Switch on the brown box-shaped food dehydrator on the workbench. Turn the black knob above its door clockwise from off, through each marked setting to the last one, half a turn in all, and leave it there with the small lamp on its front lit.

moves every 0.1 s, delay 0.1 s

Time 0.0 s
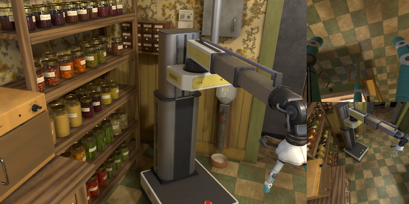C524 R608648426501600500592499539142t500418647i571541647m429541647e604587450

hold
R495500501500501502500t500504500i497498500m503498500
R487500503500502506500t500507500i494497500m506497500
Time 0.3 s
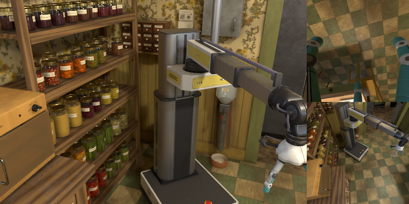C524 R608648426500600500592500538142t500418647i571541647m429541647e604587450

R476499506499504511500t500510500i492495500m508495500
R467497508499505515500t500510500i491495500m509495500
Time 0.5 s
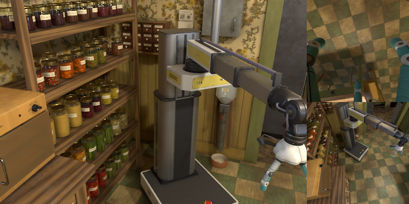C524 R604648427495600500593505537136t500424647i566538647m434538647e603587451

R460494509499506517500t500508500i491495500m509495500
R457492510500507518500t500506500i491495500m509495500
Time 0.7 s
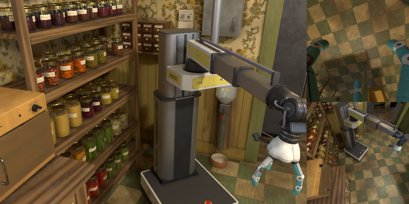C524 R596648429483599500593516533123t500431647i560535647m440535647e603587453

R455489510500507518500t500505500i491495500m509495500
R454487511499506518500t500506500i491495500m509495500
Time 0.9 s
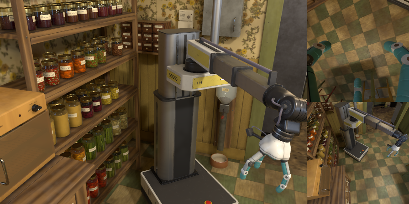C524 R586646432470595502592528528112t500435647i555532647m445532647e601587454

R452485511499506518500t500507500i491495500m509495500
R452483511499507518500t500507500i491494500m509494500
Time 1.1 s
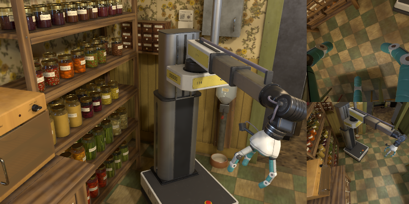C524 R576643434458591502588540523101t500438647i549529647m451529647e598587456

R452482511499506517500t500508500i491494500m510494500
R452481512500506516500t500508500i490494500m510494500
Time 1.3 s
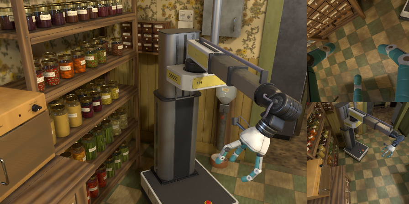C524 R565639437447584504584552519090t500443647i544525647m456525647e595587458

R451480512500506516500t500508500i490494500m510494500
R452480511500505515500t500508500i490494500m510494500
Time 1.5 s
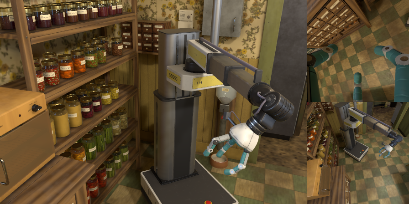C524 R554635440438578507578561515077t500448647i538522647m462522647e591587459

R452480511499505514500t500508500i495497500m505497500
R452479511499505514500t500510499i495498499m504498499
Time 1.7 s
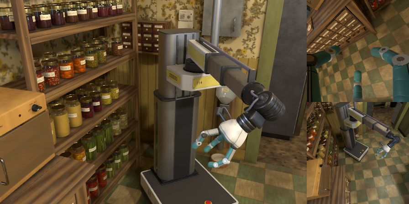C524 R543630442430571510571569512065t500453647i532518647m468518647e586587460

R452479511500505514500t500510500
R452479511500504513500t500504499i494497498m506497498
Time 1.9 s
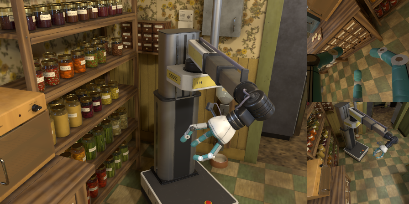C524 R532626445424563512564576509058t500459647i530517647m470517647e580587462

R451479512500504512500t500513496i481489493m519489493
R452480512499504512500t500502500i501500501m500500501
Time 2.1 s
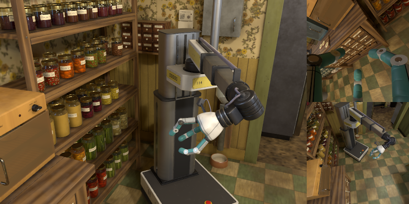C524 R522621448418556515557582508050t500463646i527516645m473516645e573587463

R452480511499504512500t500504500i499499500m501499500
R451480512500504511500t500498502i510505503m491505503
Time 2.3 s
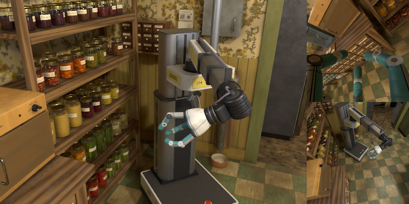C524 R511617451415549517550586505039t500468645i522513645m478513645e566587464

R451481512500504511500t500499501
R451481512500504510500m495503501
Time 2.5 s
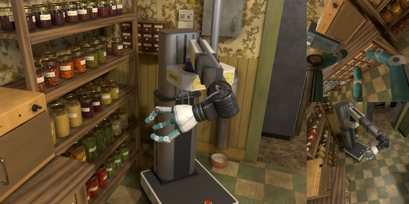C524 R500613454411542520544590504045t500467646i526515646m474515646e559587465

R451481512500503510500
R450482512499503510500
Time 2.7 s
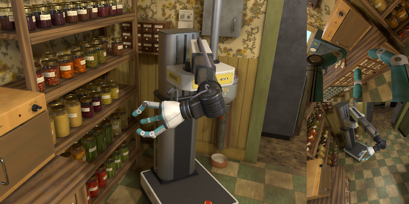C524 R490609456409535523537593503050t500467647i529516646m472516646e551587466

R450482512499503509500
R450483512500503509500
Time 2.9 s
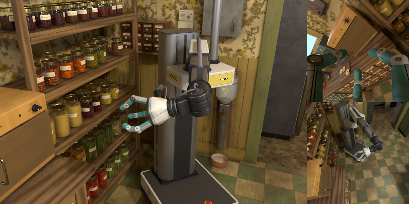C524 R479605459408529524530595501051t500467647i529516646m471517646e542587468

R450484513500503508500
R450484513500503508500
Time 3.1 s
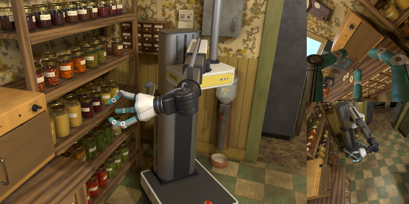C524 R468601462406523527524597501051t500467647i529516646m471517646e533587469

R449485512500502508500
R449486512500502508500
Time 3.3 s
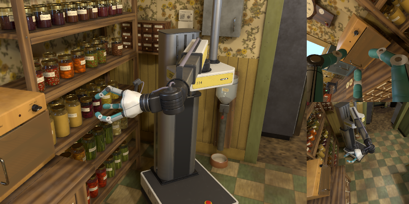C524 R457598465406518529519598501051t500467647i529516646m471517646e524587471

R449486513500502507500
R449487513500502507500
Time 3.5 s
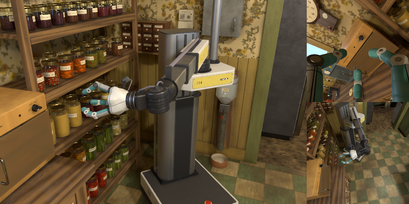C524 R445595468406513530513599500051t500467647i529516646m471517646e514587472

R449487513499502507500
R449488513499502506500
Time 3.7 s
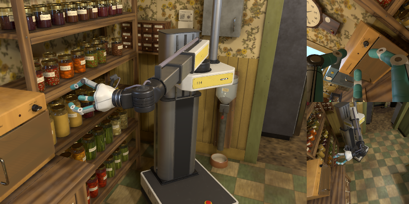C524 R434592471406508532509600500051t500467647i529516646m471517646e505587474

R456490512500502505500
R466492509500502504500
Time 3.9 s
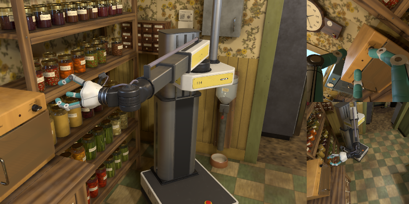C524 R423590475406504533504600499051t500467647i529516646m471517646e495587475

R480495505
R492498502500500501500
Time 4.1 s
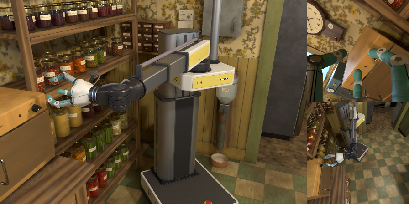C524 R417588476406502535502600499051t500467647i529516646m471517646e488587476

hold
hold
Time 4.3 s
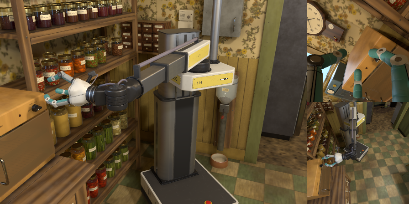C524 R416588477406502535501600499051t500467647i529516646m471517646e486587477

hold
R500502500
R500508500e500509500
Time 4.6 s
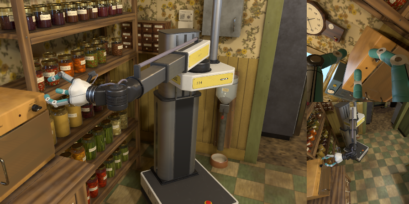C524 R416588477406501535501600499051t500467647i529516646m471517646e486587477

R500517500e500516500
R500524500e500521500
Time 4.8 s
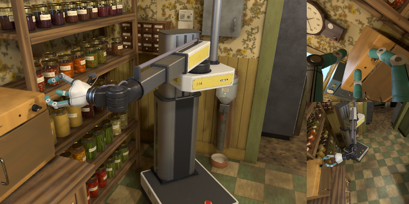C524 R416590477406502535501600499051t500467647i529516646m471517646e486588477

R500528500e500523500
R500528500e500522500
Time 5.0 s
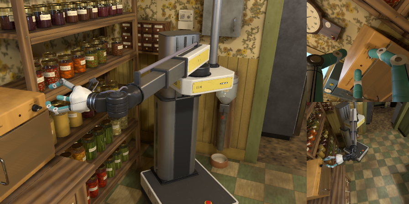C524 R416596477406502535502600499051t500467647i529516646m471517646e486593477

R500526500e500522500
R500524500e500522500
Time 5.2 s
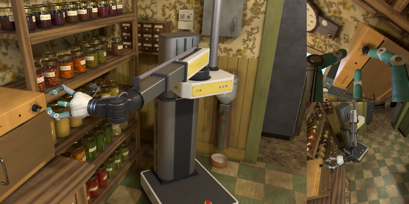C524 R416601477406503535503600499051t500467647i529516646m471517646e486598477

R500523500e500522500
R500518500e500522500
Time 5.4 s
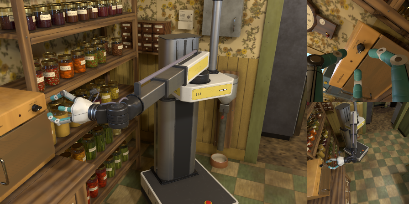C524 R416606477406503535503600499051t500467647i529516646m471517646e486603477

R500511500e500514500
hold
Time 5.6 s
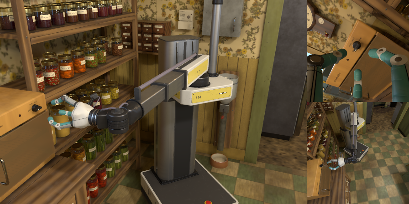C524 R416610477406502535501600499051t500467647i529516646m471517646e486608477

hold
R501499500
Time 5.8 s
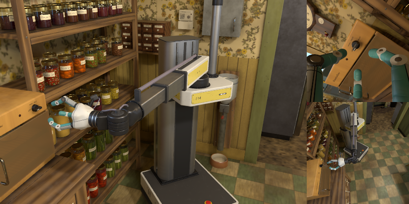C524 R416610477406501535501600499051t500467647i529516646m471517646e486609477

hold
hold
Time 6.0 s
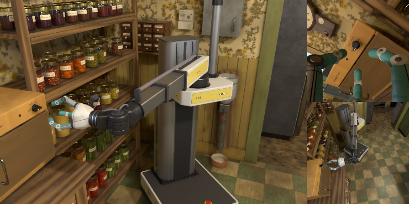C524 R416610477406501535501600499051t500467647i529516646m471517646e486609477

R493500502t500504500i497499500m503499500
R482499505500499500500t500505500i496498500m504498500
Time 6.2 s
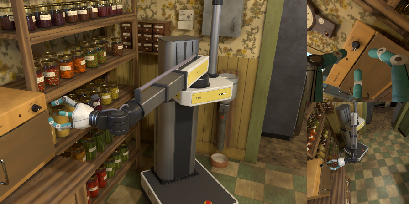C524 R416610477406501535501600499051t500467647i529516646m471517646e486609477

R473499508t500505500i496498500
R470499510501499500500t500505500i496498500m504498500
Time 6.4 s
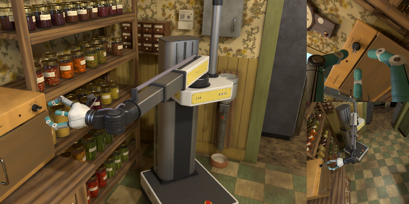C524 R411610478406501534501600500044t500471647i526515646m474515646e483609478

R474499508t500505500i496498500m504498500
R480499507t500505500i496498500m503498500
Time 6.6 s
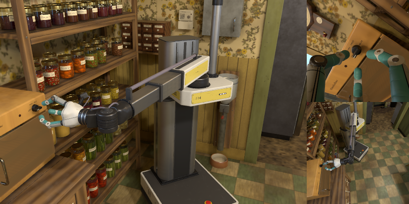C524 R405610480406501533501600500039t500473647i524514646m476514646e477609480

R488500504t500505500i496498500m503498500
R493500502t500505500i496498500m503498500
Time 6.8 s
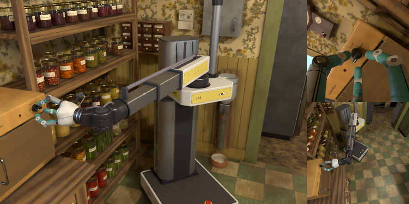C524 R401610481406501533501600500034t500477647i522513646m478513646e473609481

R497500501t500505500i496498500m504498500
Rt500505500i496498500m504498500
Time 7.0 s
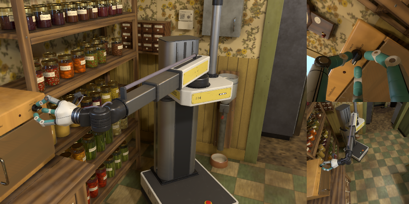C524 R400610482406501533501600500029t500480647i520511646m479512646e472609482

Rt500505500i496498500m504498500
Rt500505500i496498500m504498500
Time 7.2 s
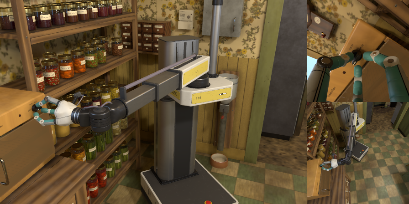C524 R400610482406501533501600500023t500483647i517510646m482511646e471609482

Rt500505500i496498500m504498500
Rt500501500i496497500m504498500
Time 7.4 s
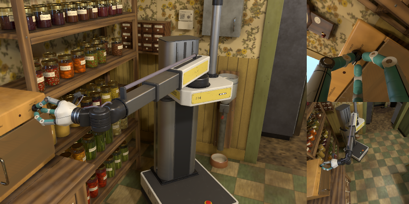C524 R400610482406501533501600500018t500486647i515509646m484510646e471609482

Rt500499499i496497500m504497500
R499500500i496497500m504497500
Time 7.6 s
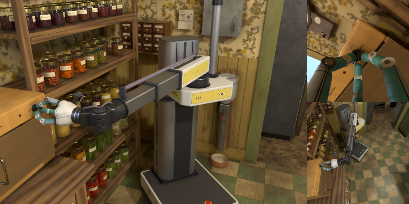C524 R400610482406501533501600500015t500486647i513508647m486509646e472609482

Ri495497500m504497500
Ri495497500m500499500
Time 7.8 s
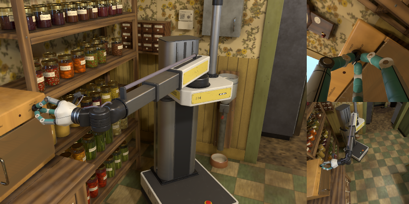C524 R400610482406501533501600500013t500485646i511507647m488507647e471609482

Ri495496499m499500500
Ri494495499
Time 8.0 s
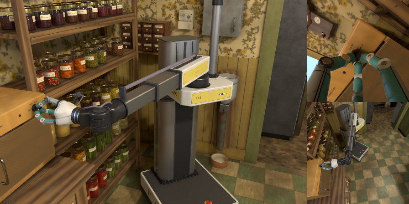C524 R400610482406501533501600500011t500485646i509507648m488507647e471609482

Rt500506497i490493493m510494495
Rt500518490i476485480m524486483
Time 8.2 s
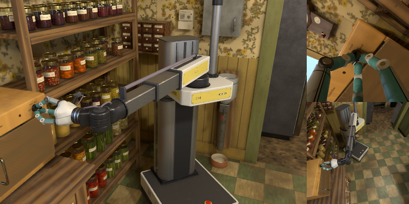C524 R400610482406501533501600500010t500485646i508506648m488507647e471609482

Rt500528482i467478466m534480470
R501499500493500503500t500529481i468478467m531480470
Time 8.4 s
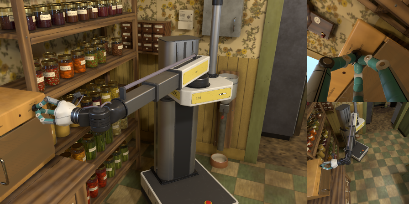C524 R399610482406501533501600500003t500487645i504505645m493505644e471609482

R501499499482500506500t500528481i469478468m531480469
R501499499469500510500
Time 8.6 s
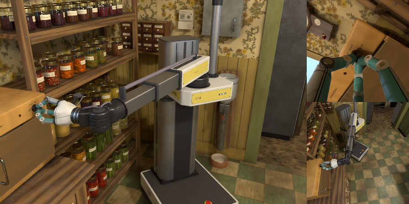C524 R399610482406501533498600493002t500488645i504505645m494506644e471609482

R501499499457500514500
R501499499451500516500
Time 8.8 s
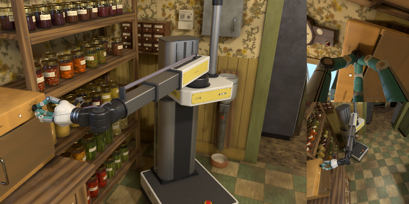C524 R399610482406501533489594467002t500488645i504505645m494505644e471609482

R501499499450500517500
R501498499449500517500
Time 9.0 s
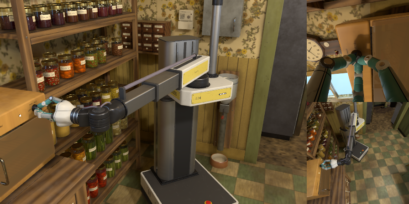C524 R399610481406501533478573436002t500488645i504505645m494505644e471609481

R502498499449499518500i468479467
R502498500449499518500i468479466
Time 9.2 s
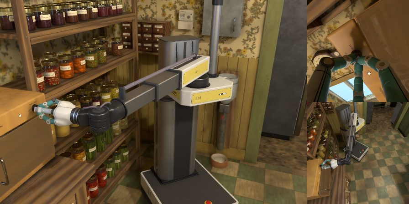C524 R399609481406500533470541414002t500488645i504505645m494505644e471609481

R502498500449499517500
R502498500449499517500
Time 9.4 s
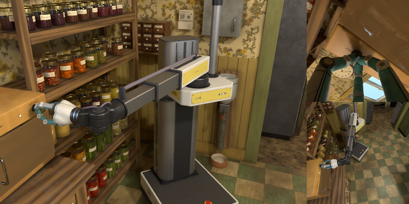C524 R399609481406499533467502406002t500488645i504505645m494505644e471609481

R502498501449499517500
R502499501449499517500
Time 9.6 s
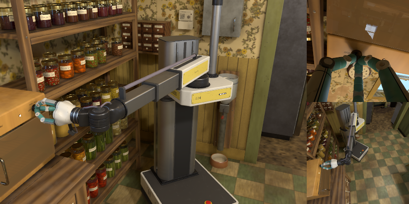C524 R399609481405499533470463412002t500488645i504505645m494505644e471609481

R502499501449499517500
R502499501451499516500
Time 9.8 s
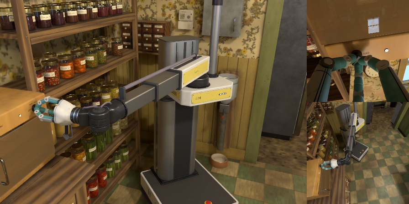C524 R399608481406499533478429433002t500488645i504506645m494506644e471609482

R502499501453499515500
R502500501460499513500
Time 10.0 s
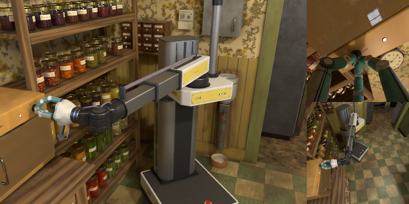C524 R399608482406498533488408462002t500488645i504506645m494506644e471609482

R502500501469499510500
R502500500479499507500
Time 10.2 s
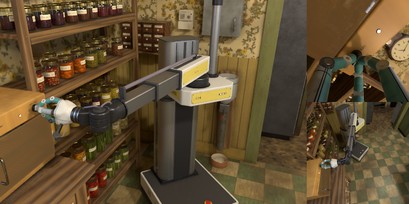C524 R399608482406498533498401489002t500488645i504506645m494506644e471609482

R502500500487500504500
R502500500494500502500
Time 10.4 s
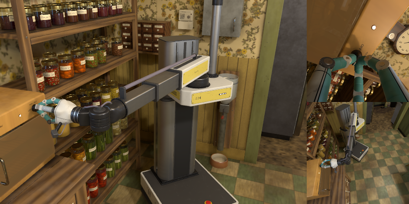C524 R399608482406498533503400502002t500488645i504505645m494506644e471609482

hold
hold
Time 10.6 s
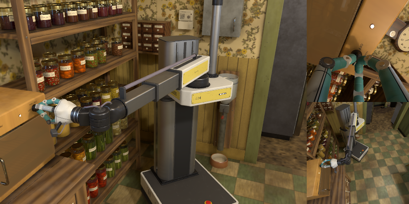C524 R399608482406498533504400505002t500488645i504505645m494506644e471609482

R502500499500500500500t500520488i476484478m523485480
R503500499t500506497i492495495m508495495
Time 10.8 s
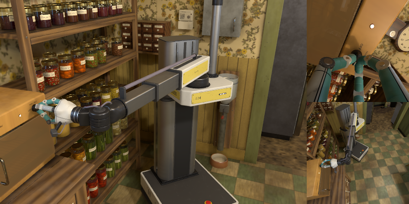C524 R399608482406498533504400506002t500488645i504505645m494506644e471609482

R504500499t500499500i500500501m500500501
R506500498i500500499m499500500
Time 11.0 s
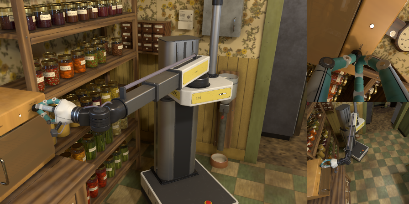C524 R400608482406498533504400506004t500487645i505506646m494507645e471609482

R514500495t500500499i500500499
R522500493t500500499
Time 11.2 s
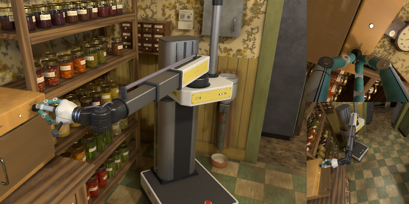C524 R401608481406498533504400506007t500486645i506507646m492507645e472609482

R530500491t500496501i505502500m496502500
R534500489t500491501i511505500m491504501
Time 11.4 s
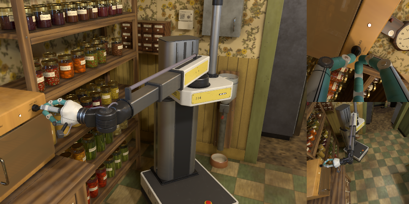C524 R407608480406498533504400506007t500486645i507506646m492507645e476609480

R531500490t500488502i514506501m487506502
R523500492t500487501i514506501m487506501
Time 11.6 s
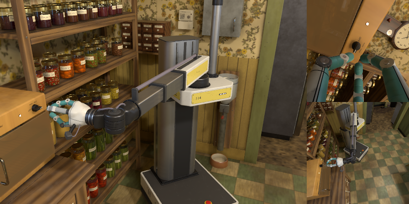C524 R414608477406498533504400506018t500480646i513509646m487509645e483609478

R512500496t500487501i513506501m488506501
Rt500491500i509505500m490505500
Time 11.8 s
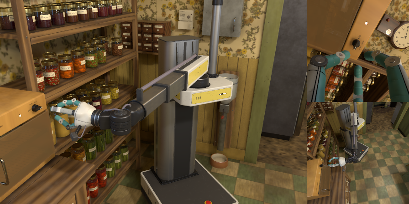C524 R418608475406498533504400506036t500472647i521513646m479513646e487609477

Rt500496500i506503500
hold
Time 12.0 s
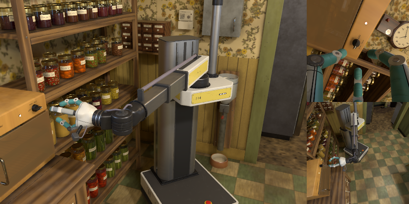C524 R419608475406498533504400505049t500466647i527516647m473516646e488609477

Rt500501500
R500500500
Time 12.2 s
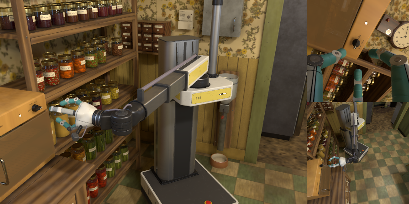C524 R419608475406498533504400505051t500465647i529516647m471517646e488609477

hold
hold
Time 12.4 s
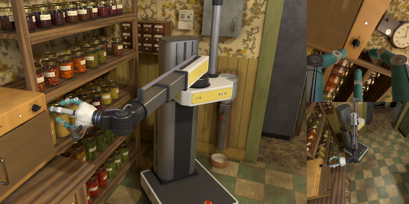C524 R419608475406498533504400505051t500466647i529517647m471517646e488609477

hold
hold
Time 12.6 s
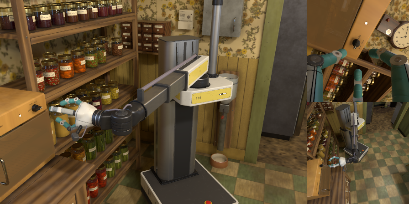C524 R419608475406498533504400505051t500466647i529517647m471517646e488609477

hold
hold
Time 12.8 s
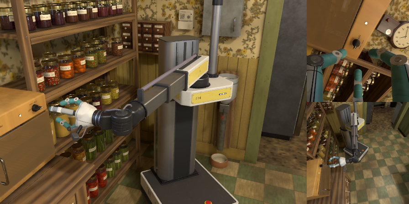C524 R419608475406498533504400505051t500466647i529517647m471517646e488609477

hold
hold
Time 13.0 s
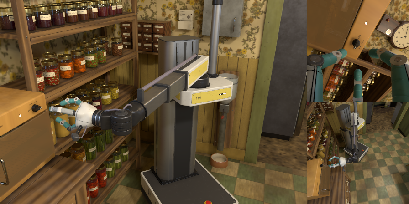C524 R419608475406498533504400505051t500466647i529517647m471517646e488609477

hold
hold
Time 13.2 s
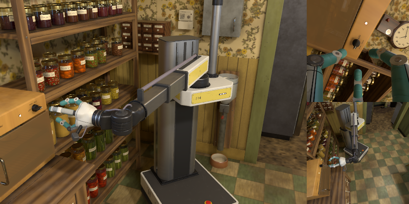C524 R419608475406498533504400505051t500466647i529517647m471517646e488609477

done
